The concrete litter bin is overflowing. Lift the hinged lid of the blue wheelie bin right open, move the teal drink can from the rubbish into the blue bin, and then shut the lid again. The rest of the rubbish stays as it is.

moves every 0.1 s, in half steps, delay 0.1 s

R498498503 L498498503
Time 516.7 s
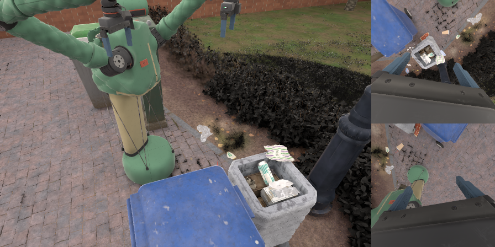C540 R430582468500600500454500411110e308552492 L543581514500600500546500589110e533547639

R499512502498500499500
R501534498497500498500
R503560492495500497500
R507584487493500495500
R507598483492502494500e497534466
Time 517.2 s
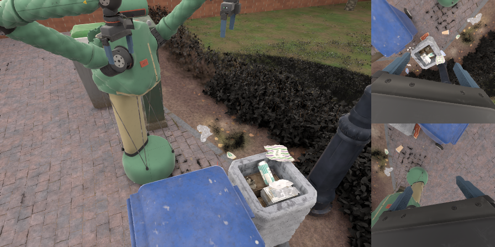C540 R430592466502600498454499411110e306556489 L543581514500600500546500589110e533547639

R509604484492502494500e499532467
R509604484492500494500e502534467
R508606486490500493500
R508604486489500495500
R509604484490500493500
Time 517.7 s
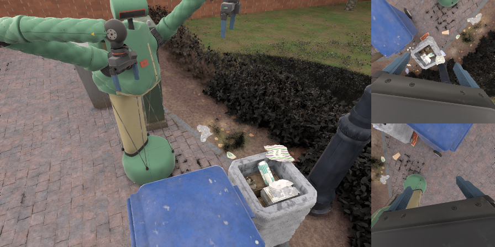C540 R433621461507599490453495412110e303565483 L544581514500600500546500589110e533547639

R508606481492502494500e512526467
R507604483492502494500
R507604483490500493500
R507606483490500493500
R510608483489502495500
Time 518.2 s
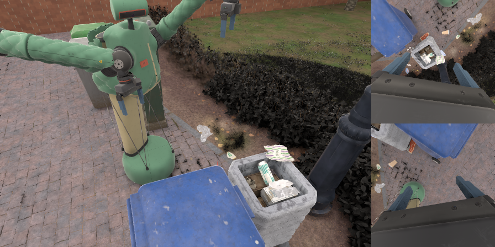C540 R435649455512598483452490413110e304572476 L543581514500600500546500589110e533547639

R514602483491502496500
R523600482490500493500
R530600479490500493500
R540596479489500492500
R552590478489502492496
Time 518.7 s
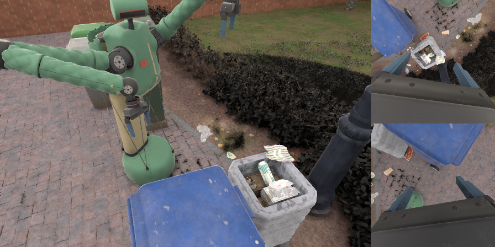C540 R441678450517595474450486414110e312581464 L543581514500600500546500589110e533547639

R556572481488502496500
R552556483486502502500
R548540485484502506492
R539528491485502507500
R523514495489502505500
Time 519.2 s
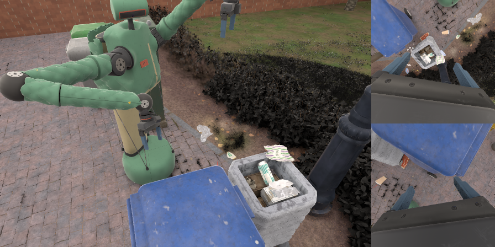C540 R455695444516592463450476417099e325606445 L544581514500600500546500589110e533547639

R511504495492502504500
R505500493493502503500e504630483
R503502495495502504500
R510502497495502504500
R510506500494502505500
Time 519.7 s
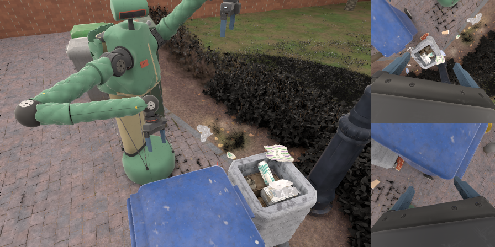C540 R459696442512590458449469420099e329636439 L543581514500600500546500589110e533547640

R510506500495500504500
R513502499495500504500
R513500499495502504500
R512504501494502505500
R510504500494500505500
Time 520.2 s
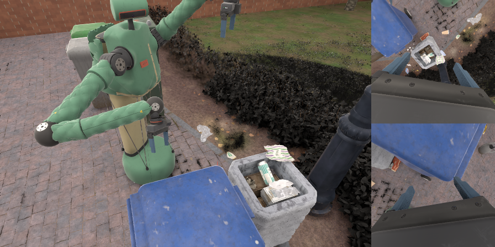C540 R462698441508588454449464422099e336665439 L544581514500600500546500589110e533547640

R521506495491502506494
R538508488486504510500
R554510487482504514500
R557508489482502514500e600562498
R546502494485502511493e570510488
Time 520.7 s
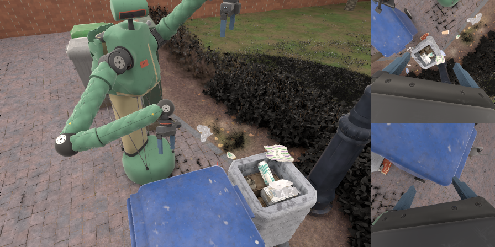C540 R472701439499583445452451427093e351683439 L543581513500600500546500589110e533547639

R535498496487502508500e553472481
R528496498491502506500e545458478
R528496495493502507500e550454479
R531498495493502507500e550452479
R532498493491502506495e552452483
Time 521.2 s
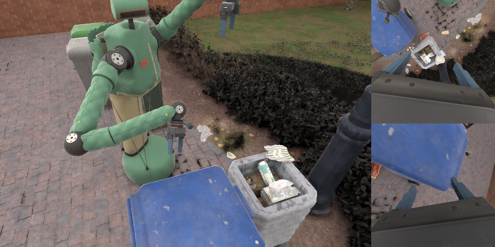C540 R481702437492577437455440434086e366677434 L543581514500600500546500589110e533546640

R533496494491502506500e553452484 L500498503
R534494497493502507500e555452485
R534494497493502507500e558452488
R531494498491502506500e554454490
R531494498491500506500e556458494
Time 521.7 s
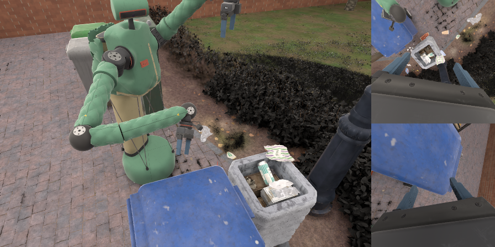C540 R490702434485571431457433440081e379663430 L544581514500600500546500589110e533546640

R532494496491500509494e562458495
R541494495490502510500e574448496
R549494493489504509500e586442500
R555490492486504510500e591438504
R556490494485502511494e596438510 Le502510477
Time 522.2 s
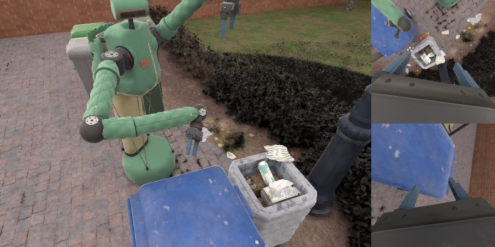C540 R501701432479563425462424447075e395649429 L544581514500600500546500589110e533546640

R572490492482502514500e622430521 Le501510478
R591488486477504518494e652422535
R601486486476506520500e665424552 Le506514477
R604488486475506521494e665436564
R607488485475506521500e665458576
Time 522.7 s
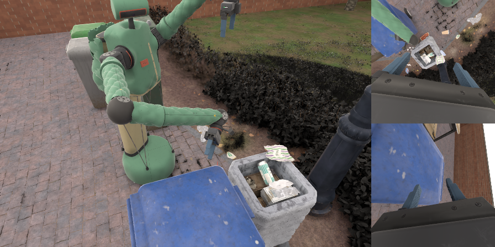C540 R523700428467543416473410465057e427629435 L544581514500600500546500589110e533545640

R608486486473506520494e664472588
R605488487473504520500e654494593 L495496504
R605488487475504521495e647512600
R597488491476504520500e632536597
R588490494479504519500e612554590
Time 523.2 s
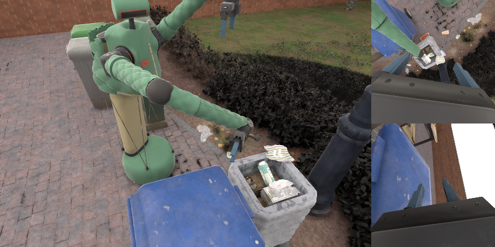C540 R552697423456514411491401489046e464620456 L543581514500600500546500589110e532546640

R570494496485502514500e590554577
R548496498489500509500e566550559
R522498501494500505500
R503502502
hold
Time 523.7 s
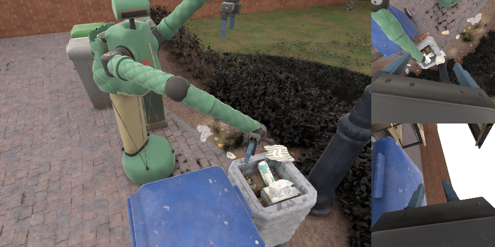C540 R565695421453500412500400500046e482627471 L544581514500600500546500589110e532546639

hold
R499498504
L502498504
R498496506
R498494506
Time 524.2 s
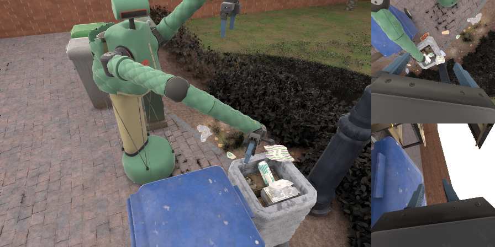C540 R566696421454500411500400500046e482627471 L544581514500600500546500589110e532546640

hold
L497496505
hold
R498496503
R498498503 L499500504
R498506503e515534513 L499506504e507524480
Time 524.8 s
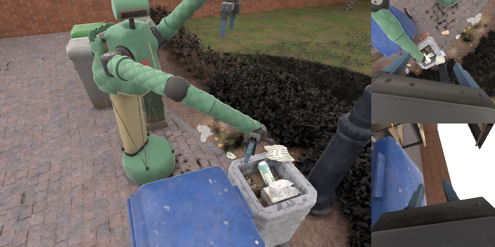C540 R565695422454500411500400500046e482627471 L543581514500600500546500589110e532546639

R498516503e515544513 L498516503e507534480
R498528503e515556513 L498528503e507546480
R499536502e515564513 L499538504e508554481
R499548502e517574514 L499548504e510560483
R499548504e517574514 L499550504e510560483
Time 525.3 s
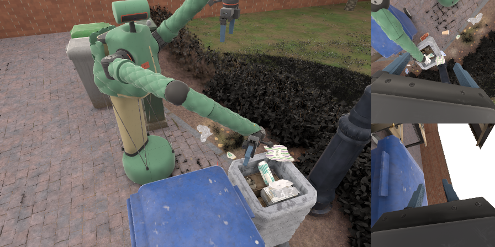C540 R565702422454500411500400500046e482633471 L543588514500600500546500589110e532552639

R499542504e515570513 L498544503e510558483
R498538503e513566512 L498538503e508556481
R496534502e513562512 L497534505e507554480
R498538503e515564513 L497538505e507556483
R499534504e515564513 L499536504e508556481
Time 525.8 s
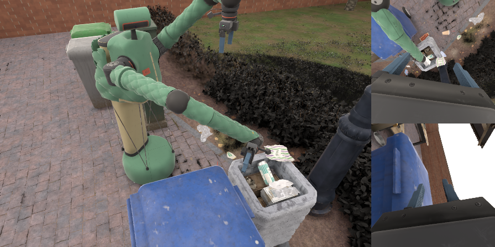C540 R565714422454500411500400500046e482645471 L543600514500600500546500589110e533563640

R499538504e515566513 L499538504e508556481
R499536502e513562512 L500536503e507554480
R499538502e513564512 L498538503e507554483
R498534503e513562512 L498536503e507554483
R498536503e513562512 L499536504e507554483
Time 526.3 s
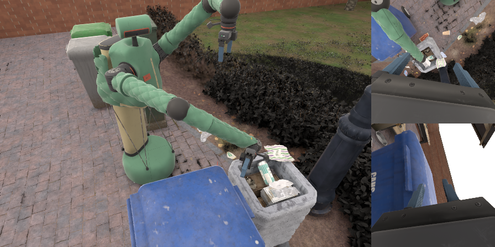C540 R565725422454500411500400500046e482656471 L543611514500600500546500589110e533574639

R498536503e513564512 L499538504e507556483
R498538503e513564512 L499538504e507556483
R499536502e513564512 L498538503e507556483
R499536502e513562512 L498536503e507556483
R498538503e513564512 L498538503e507556483
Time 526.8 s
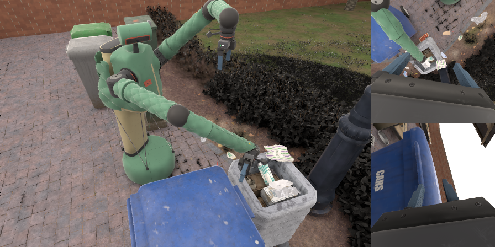C540 R565736422454500411500400500046e482667471 L543621514500600500546500589110e533585639

R498536503e513564512 L499538504e507556483
R499530502e512558511 L499532504e506554482
R499520502e512550511 L499522504e503548482
R498508503 L498510503
R498498503
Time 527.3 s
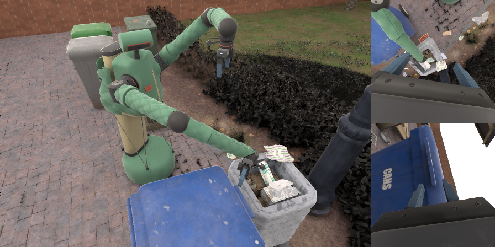C540 R565745422454500411500400500046e482677471 L544631514500600500546500589110e532595639

hold
hold
hold
R500498500500498500500 L502500504
R493496490500492500500 L505506506498496499500
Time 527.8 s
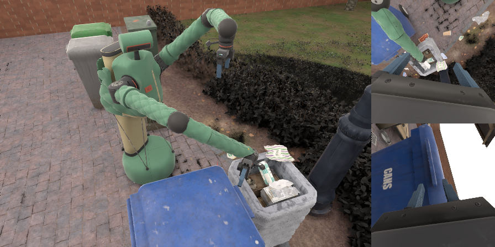C540 R565745422454500411500400500046e482677471 L543631514500600500546500589110e532596639

R484496478500486500500 L510514510497490500500
R481494472500484500500 L518522513496486502500
R483496473500486500491 L522528514496482502500
R486496475500490500500 L529536518494478501500
R486496475500496500484 L533540519494476501500
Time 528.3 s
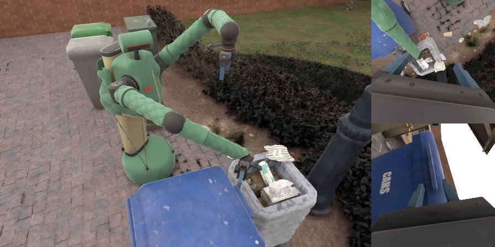C540 R562745416463500407500400500046e477673466 L547636515499600498537502593110e535597642

R489496477 L535542520494476501500e522522511
R491496479500500500470 L533542519494474501500e519520508
R494496488e504528501 L532540518494474501500e521522508
R495496497 L533540516494476501500e523524506
R495478497501500496500 L534544514494474501500
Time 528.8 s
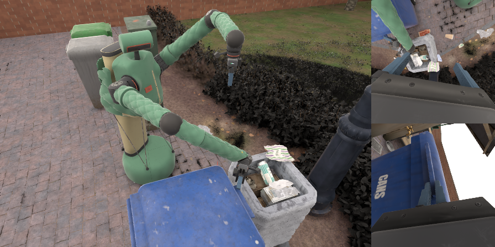C540 R560745411465500406500400500012e473673463 L556647520499600493515507599110e539600650

R495452497503500490500 L531542515494474501500
R493420495504500483500 L528540515494476501500
R489400495507500480500e477456488 L527538514494476501500
R486390492506502477500e471450489 L528538513494474501500
R481384492506502477500e465448487 L529540511494474501500
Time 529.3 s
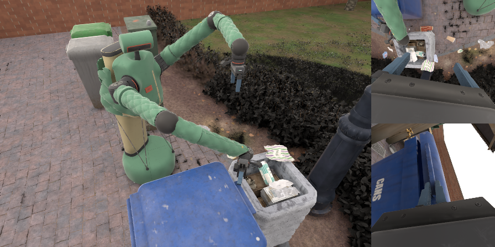C540 R560732411466506406491400497012e467665460 L565659522500599488492512599110e543603655

R477388491506502477500e462456485 L530542509494476501500
R471388489506502477500e456456483 L530542507494476501500
R468388487508502479500e454462482 L529542508494474501500
R463390486508502479500e453464483 L527538507494474501500
R459390485506502477500e448466483 L527542507494474501500
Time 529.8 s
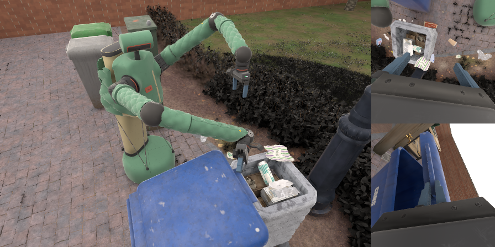C540 R555705409469519407471405491012e452648454 L573671524502599484469516594110e545606658

R456392483506502477500e446468483 L526542504494476501500
R451396482508502479500e444470485 L526540501494476501500
R447400482508502479500e443474484 L526542501494474501500
R444402479508502479500e440478484 L529546501494474501500
R439406479508502479500e440482484 L528548498494476501496
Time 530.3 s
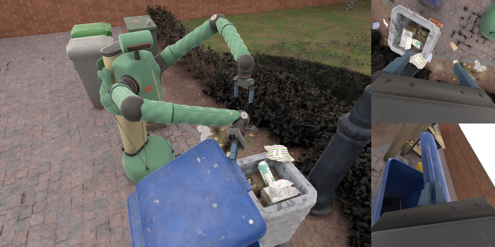C540 R544678406474531409452413485012e433637448 L580683525505598480448520583110e548609658

R433404477508502479500e433486484 L528552498494474501500
R431410476508502479500e434490485 L525548496494474501495
R427412475508502479500e434494485 L525548496494474501500
R425416474508502479500e432498486 L526548494493476500500
R421420473508502479500e430502484 L527550493493476500500e521540474
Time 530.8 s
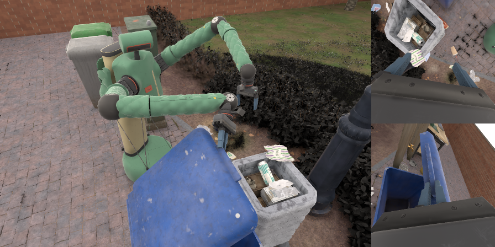C540 R528655401481541411436426480012e411632444 L588696523509597477430523568105e550612655

R418424471508502479500e430506487 L524550490494474501497e530552475
R415428471508502479500e430510487 L525550489494474501500e527550470
R412430469508502479500e429514489 L524548487494474501500e519540467
R411438470508502479500e434518489 L519546487494476501500e520544468
R407438468509502477500e431522490 L519550484494474501497e527556470
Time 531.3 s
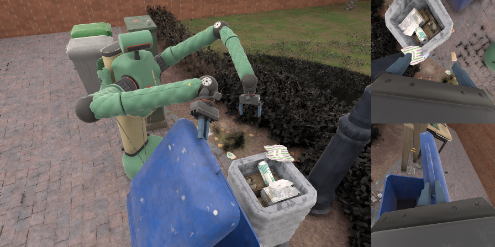C540 R508635395490549414423441476012e388633440 L595710520514596475416525549102e554619651

R407446468508502479500e434526489 L519550484494474501500e523554467
R403448467508502479500e433530491 L520550482494474501500e521552464
R401454466508502479500e434534492 L521548481494476501500e517548463
R400458465508502479500e436538493 L520548482494476501497e518554464
R397462465508502479500e437542495 L520548482493474500500e515552462
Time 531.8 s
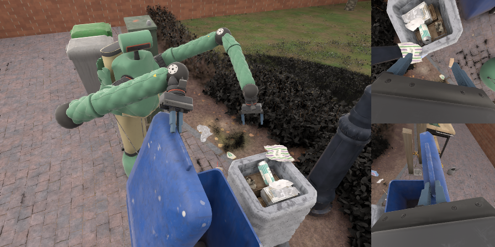C540 R484621387500556417413459472012e367639438 L600724515518595474407525527099e558629645

R397468465508502479500e439544496 L518550481493474500500e515554462
R395472464509500477500e441546497 L518550481494474501500e514554460
R395476464508500479500e442548498 L520548482494474501497e514558463
R395482464508500479500e447550499 L519546484494476501500e511554461
R395488464508500479500 L519548484494476501500e511556464
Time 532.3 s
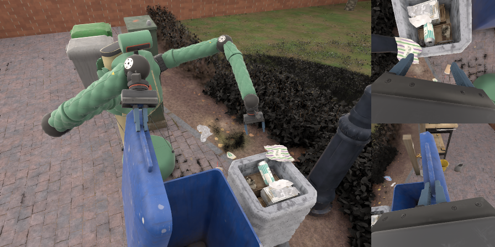C540 R458612379512560421407480470012e349651438 L605737509524594474403525503093e561639638

R392492465509500477500 L519550484494474501500e508554461
R397498465508500479500 L519548484494474501497e505552459
R394502463508500479500 L519552484494476501500e508564464
R395506464508500479500 L519550484496478499500e511572468
R395512464508500479500 L520558485496486499500e508572464
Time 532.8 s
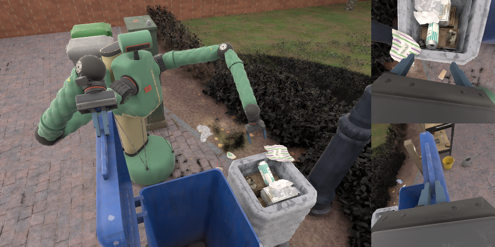C540 R431609370524561425405501470012e335666439 L611751504528593476405524480090e563650631

R398516467508500479500 L523562482e503568458
R398522467508500479500 L520562482e500564456
R398526467508500479500 L519560484
R409530469507500480500 L517550487
R423530474507500483500 L516540492500500500500
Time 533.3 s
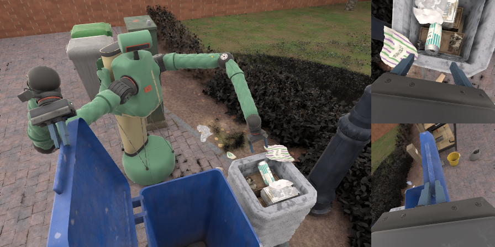C540 R404612362537560429407522470012e325682441 L616767499530592476406523474090e564665624

R445526480505500486500 L510528493
R462522485504500491500e480524510 L505522496e494530481
R483516493 L503508500e496520482
Le497514488
hold
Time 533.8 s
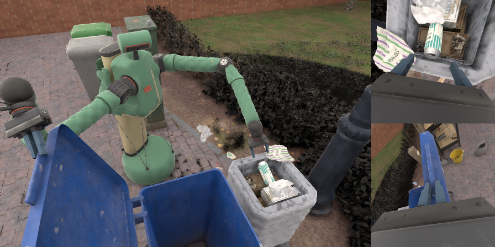C540 R390616357543558431410532471012e320690443 L619775497529593476406523474090e564672620

hold
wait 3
L499494504
hold
hold
hold
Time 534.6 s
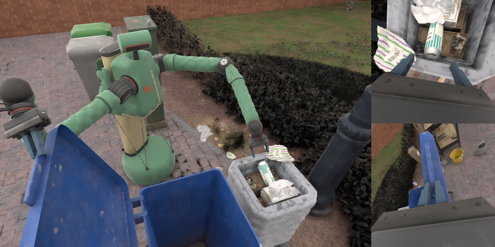C540 R389616357543558431410533471012e320690443 L619775498530592476406523474090e564671620

L508522496
L517548490500500500497
L523576485
L527580483498498499500
L524578483
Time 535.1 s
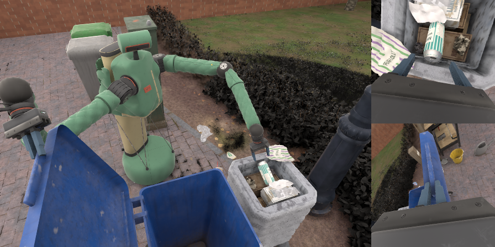C540 R389616357543558431410533471012e320690443 L622784496529593477406523474087e563680616

L523568485
L517554487
L511540491500500500495
L510528493
L508524496
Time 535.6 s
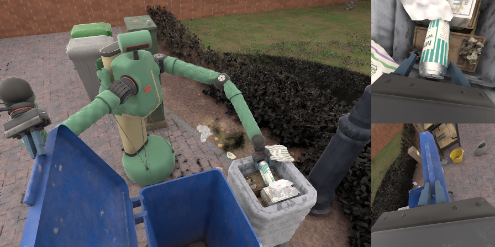C540 R389616357543558431410532471012e320690443 L627801492529593476406523473082e559697608

L503514500
L500502500
hold
L499496502500500500479
hold
hold
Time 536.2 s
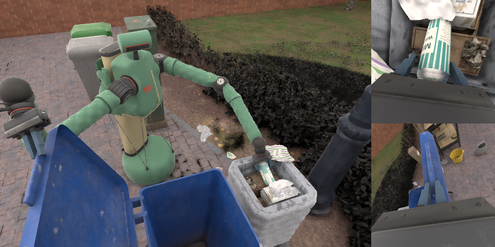C540 R389616357543558431410533471012e320690443 L629805491529593477406523473082e558702606

hold
hold
hold
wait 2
L499496502501500498500
L499492502505504496500
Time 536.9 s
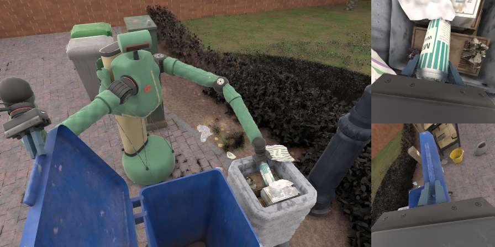C540 R389616357543558431410533471012e320690443 L629805491529593477406523473064e558702606

L500488500510506497500
L501486498514508498500
L503486500515508496500
L502486501515508496500
L500484500515508496500
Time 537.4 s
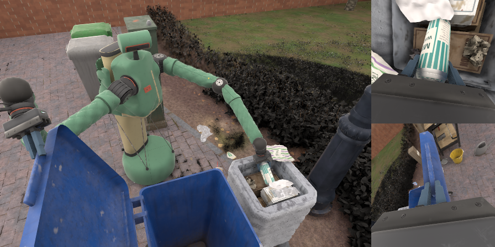C540 R389616357543558431410532471012e320690443 L629803490531594484406527481064e555701601

L502486501515508496500
L499484502515508496500
L498478506514506498500
L496468512510504497500
L491450523507502497500e513476519
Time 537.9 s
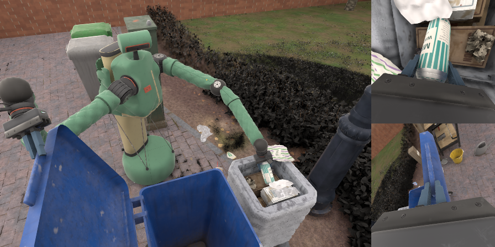C540 R389616357543558431410532471012e320690443 L629799490532594494406532491064e551701595

L485432531
L486416530500500500500
R506508499 L490404520
L493400513
L496406509
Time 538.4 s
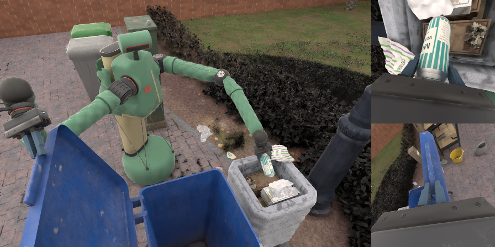C540 R389616357543558431410532471012e320690443 L627782496534594496406534493064e558685606

R503508500 L497424508
L498450506
L498474503
hold
R506508499
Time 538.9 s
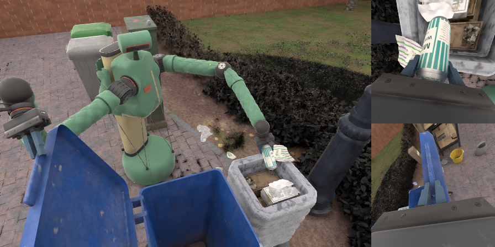C540 R389616357543558431410533471012e320690443 L626766497534594496406533493064e560675610

hold
L497494500
L487476488
L471454475
L458432460
R503508500 L449420454
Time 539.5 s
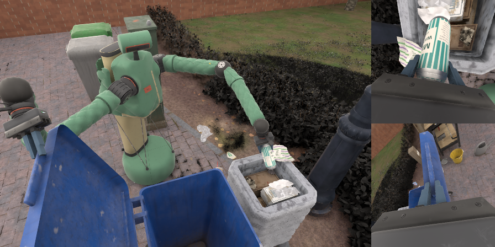C540 R389616357543558431410532471012e320690443 L622760493534594496406533493064e559672609

L448418453
L447416450e464468450
L444420448
R506508499 L440422447
L434430445
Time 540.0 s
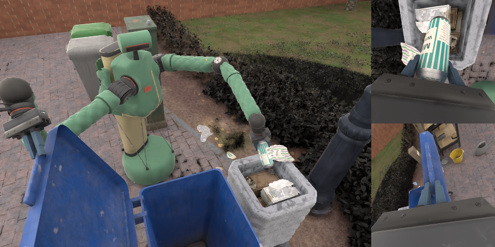C540 R389616357543558431410533471012e320690443 L608739479534594497406533493064e552661601

L435436443
L430444440496500502500
L422448437492500504500
L419458435486498510500
L414464431481498513500
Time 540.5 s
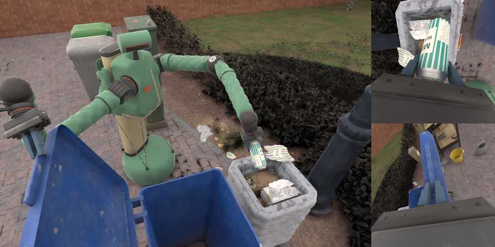C540 R389616357543558431410533471012e320690443 L589724463532595493405531492064e543655590

L414474431477498515500
L411480429475496514500
L410486430475496514500e474516461
L405492430475498514500e472516460
L407496431475498514500
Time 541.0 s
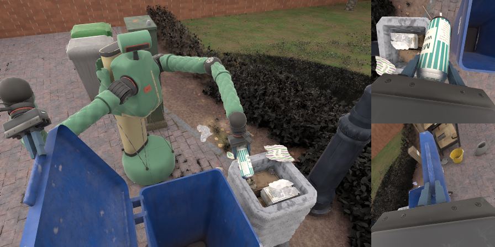C540 R389616357543558431410533471012e320690443 L566719444520595474403516484064e538654584

L407500431477498515500
L407500431477498515500
L410500433477498515500
L412510434475498514500
L413524433474496516500
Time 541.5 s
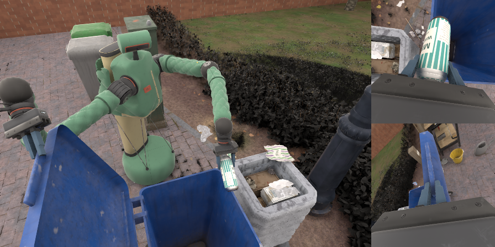C540 R389616357543558431410533471012e320690443 L542720425508589456402499481064e533658577

L428540443479498512500
L444556455486498510500
L463572469
L475582480
L488586489498500499500
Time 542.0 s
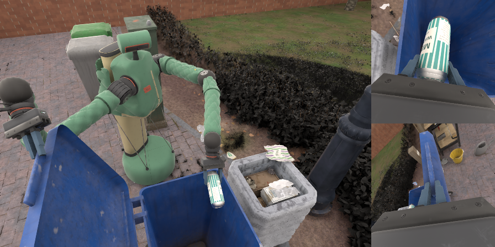C540 R389616357543558431410533471012e320690443 L527734412502583445403488479064e527670570

L492588494
L495584497
L495578497
L497560498
L498540499500500500524
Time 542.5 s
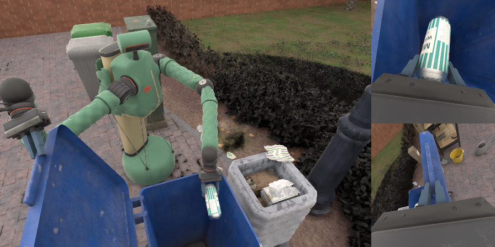C540 R389616357543558431410533471012e320690443 L526757410502583444403488479064e524683565

L499518502
L500504503
hold
hold
hold
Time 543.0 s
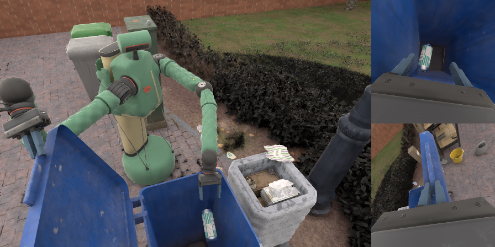C540 R389616357543558431410533471012e320690443 L525761409502583444403488480088e523687564

hold
hold
L501468506
R509506501 L503438510
R525500506499500504500 L505408513e501454506
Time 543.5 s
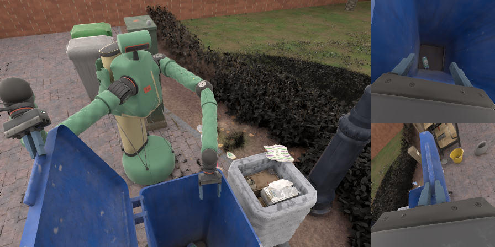C540 R389616357543558431410533471012e320690443 L526757410502583444403488479088e524686565

R548492512497500510500 L503400517e501450506
R574486521497500515500 L509394526e508444516
R592482526494500518500 L514398535
R604482530494500523500 L518398550
R606486531494500523500 L522412562
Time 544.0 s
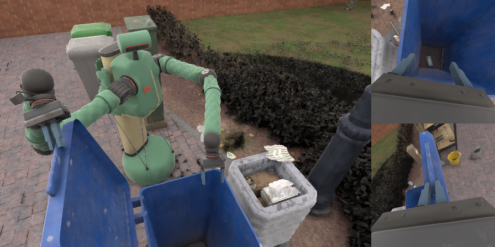C540 R405611362536560428407520471012e325682441 L528732416502583444403489479088e529668572

R607492532494500523500 L525426575
R610496532494500523500 L529438587
R610500532494500523500 L532454597
R607504532494500523500 L532468599
R607510532494500523500e556450491 L534474600
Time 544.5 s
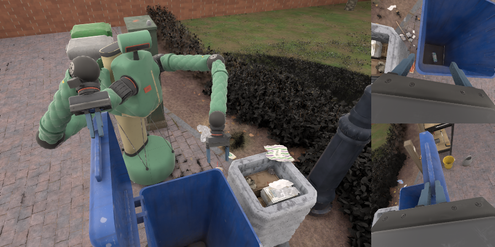C540 R432609371523561424405499470012e337668438 L536716437502583444403489479088e543653591

R606514531495500521500e560450491 L535478602
R604518530494500523500e562454493 L534480603
R607524532494500523500e569456493 L535480606
R604528530494500523500e571460494 L536480604
R602532529494500523500e575462495 L534480603
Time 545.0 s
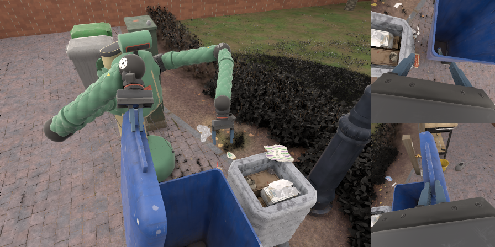C540 R460612380511560421407478471012e352655436 L545711464502583444403488479088e555644617

R601536531494500523500e578464497 L534478603
R598540528495500521500e580468498 L535480602
R598546528494500523500e584472499 L536482604
R593548528495500521500e586476500 L534482603
R592552526495500521500e586478503 L533482602
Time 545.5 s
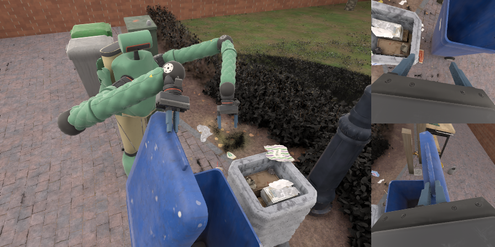C540 R486622388499555417414457473012e370646436 L555706491502583444403488479088e563640644

R590556525495500521500e590480505 L533482602
R590562525494500523500e594484506 L533482605e511508594
R587564526494500523500e596490507 L535486606503500500500e506508591
R583568522494500523500e595496509 L535486606512496501500e500500579
R580570523494500523500e596500510 L534490608520492500500e493492561
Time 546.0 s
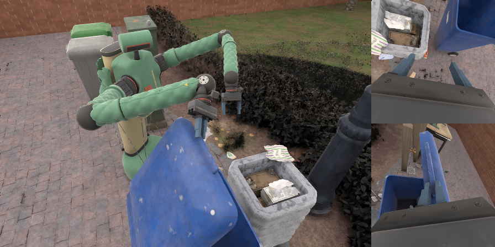C540 R510637395488549413424439476012e391640437 L565702518502583445403489479088e565639671

R578576521494500523500e599504512 L534490610526490499500e491486557
R574578521492500521500e597508515 L534492610527490500500e490486552
R572582520492500521500e599512517 L537490613529488501500e488486551
R568584519492500521500e598518518 L534492610526488501500e489488546
R563586515492500521500e595524519 L531494601524490500500e490492542
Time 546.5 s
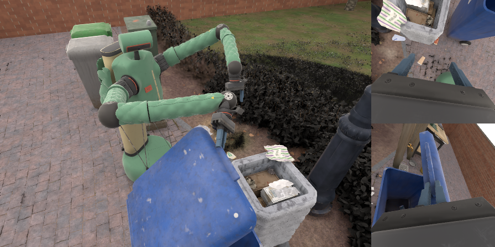C540 R530657402479540411438424481012e413640440 L574700546506594465405495468088e562634690

R560588516492500521500e594528520 L526494590523492499500e491494530
R557592514492500521500e595534522 L520494568517494500500
R551592512493500520500e590538522 L513496544512494501500
R546596511492500521500e589542524 L505496523
R545598510492500521500e587548526
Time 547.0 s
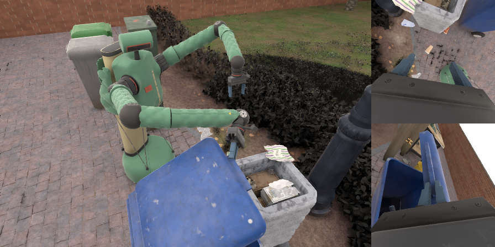C540 R545681407472529409455412486012e433646445 L580700565508598480408499462088e558632700

R540600509492500521500e585552526 L497496500501500498500
R536600508492500521500e582558527
R531602505492500521500e576560528
R526602504493498520500e573562528
R523606502492498521500e574568531
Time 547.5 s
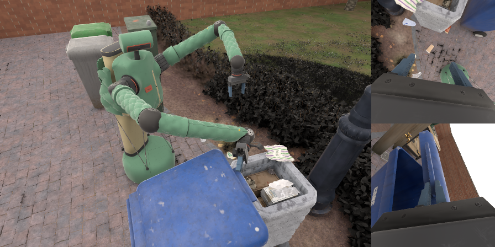C540 R555708410467517407474404492012e451657450 L580700565508598481408500461088e558631701

R519606501492498521500e569574530
R513604499493498520500e561574529
R508598499493498520500e558576529
R502582497496498517500e546566525 L497498500
R501562496496498512500
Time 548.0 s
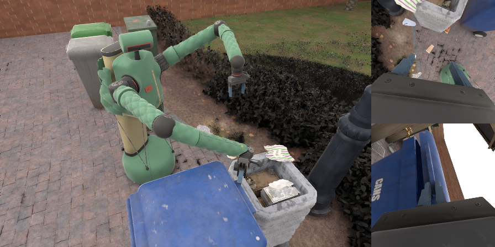C540 R560736411465504407494400498012e465672456 L580700565508598481408500462088e558631701

R498536496497498508500
R496520495
R496508495499498502500
R496506495
R496504495
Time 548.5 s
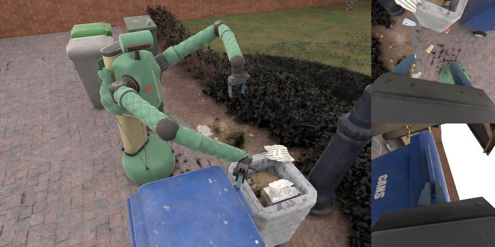C540 R560744411464500407499400500012e469679459 L580700565508598481408500461088e558631701

R496504495499498502500
hold
R496500495
hold
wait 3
L496496495
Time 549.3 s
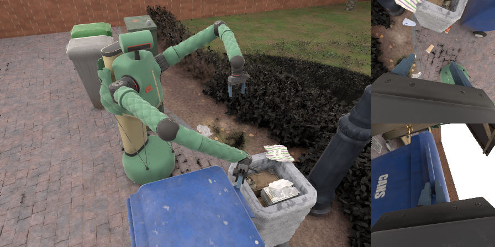C540 R560745411465500406500400500012e469680459 L580700565508598480408500461088e558631701

hold
hold
hold
R497498500500500500500
hold
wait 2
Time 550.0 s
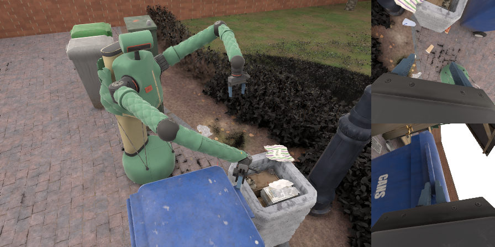C540 R560745411465500406500400500012e469680459 L580700564508598481408500462088e558631700

R497496500
L497498500
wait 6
R497496500500500500528
hold
hold
hold
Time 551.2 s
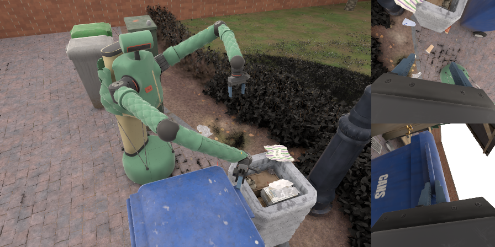C540 R560745411465500406500400500020e469680459 L580700564508598481408500461088e558631700

R498498503
R506500519500496500500
R515498538500492500500
R521480550502486494500
R523454551505482489500
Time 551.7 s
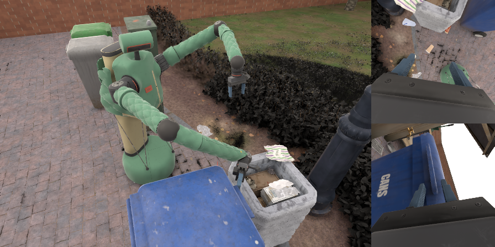C540 R562745415467500406500400500040e470679459 L580700564508598481408500461088e558631700

R516426536507482483500e486458495 L496496502
R509408519511482478500e477448488
R504408508511484478500e467452484
R502418504510486480500e473466486
R503436502508490486500
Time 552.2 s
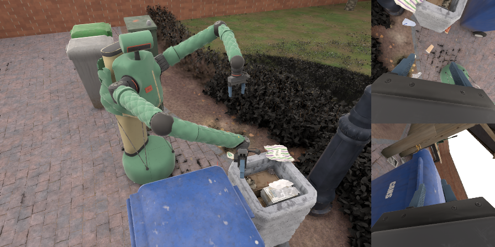C540 R566728423483511402486401492040e462666455 L580700565508598480408500462088e558631700

R502456501504492491500
R500474503502496494500
hold
L499496502
hold
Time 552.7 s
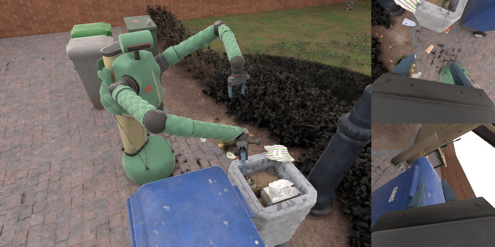C540 R567718423490516402478403487040e456660453 L580700564508598481408500461088e558631700

hold
hold
hold
R498496499
hold
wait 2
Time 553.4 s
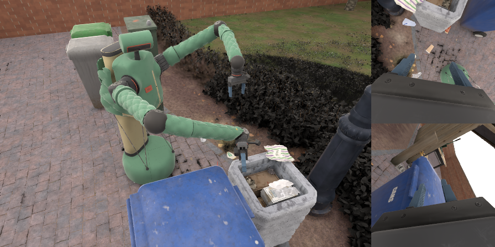C540 R567718423490515402478403487040e456660453 L580700565508598481408500461088e558631700

hold
hold
hold
hold
hold
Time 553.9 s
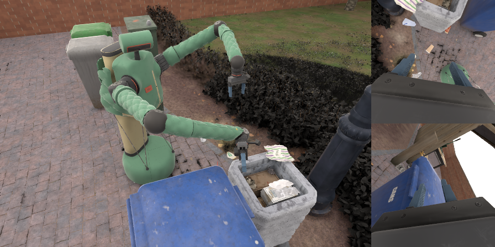C540 R567718423490515402478403487040e456660453 L580700565508598481408500461088e558631700

hold
hold
hold
hold
hold
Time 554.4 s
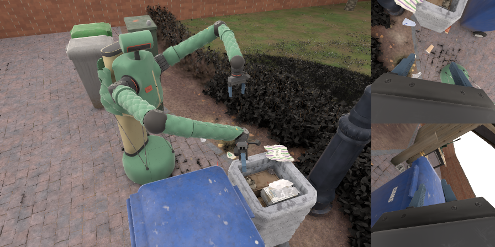C540 R567718423490515402478403487040e456660453 L580700565508598481408500461088e558631700

done
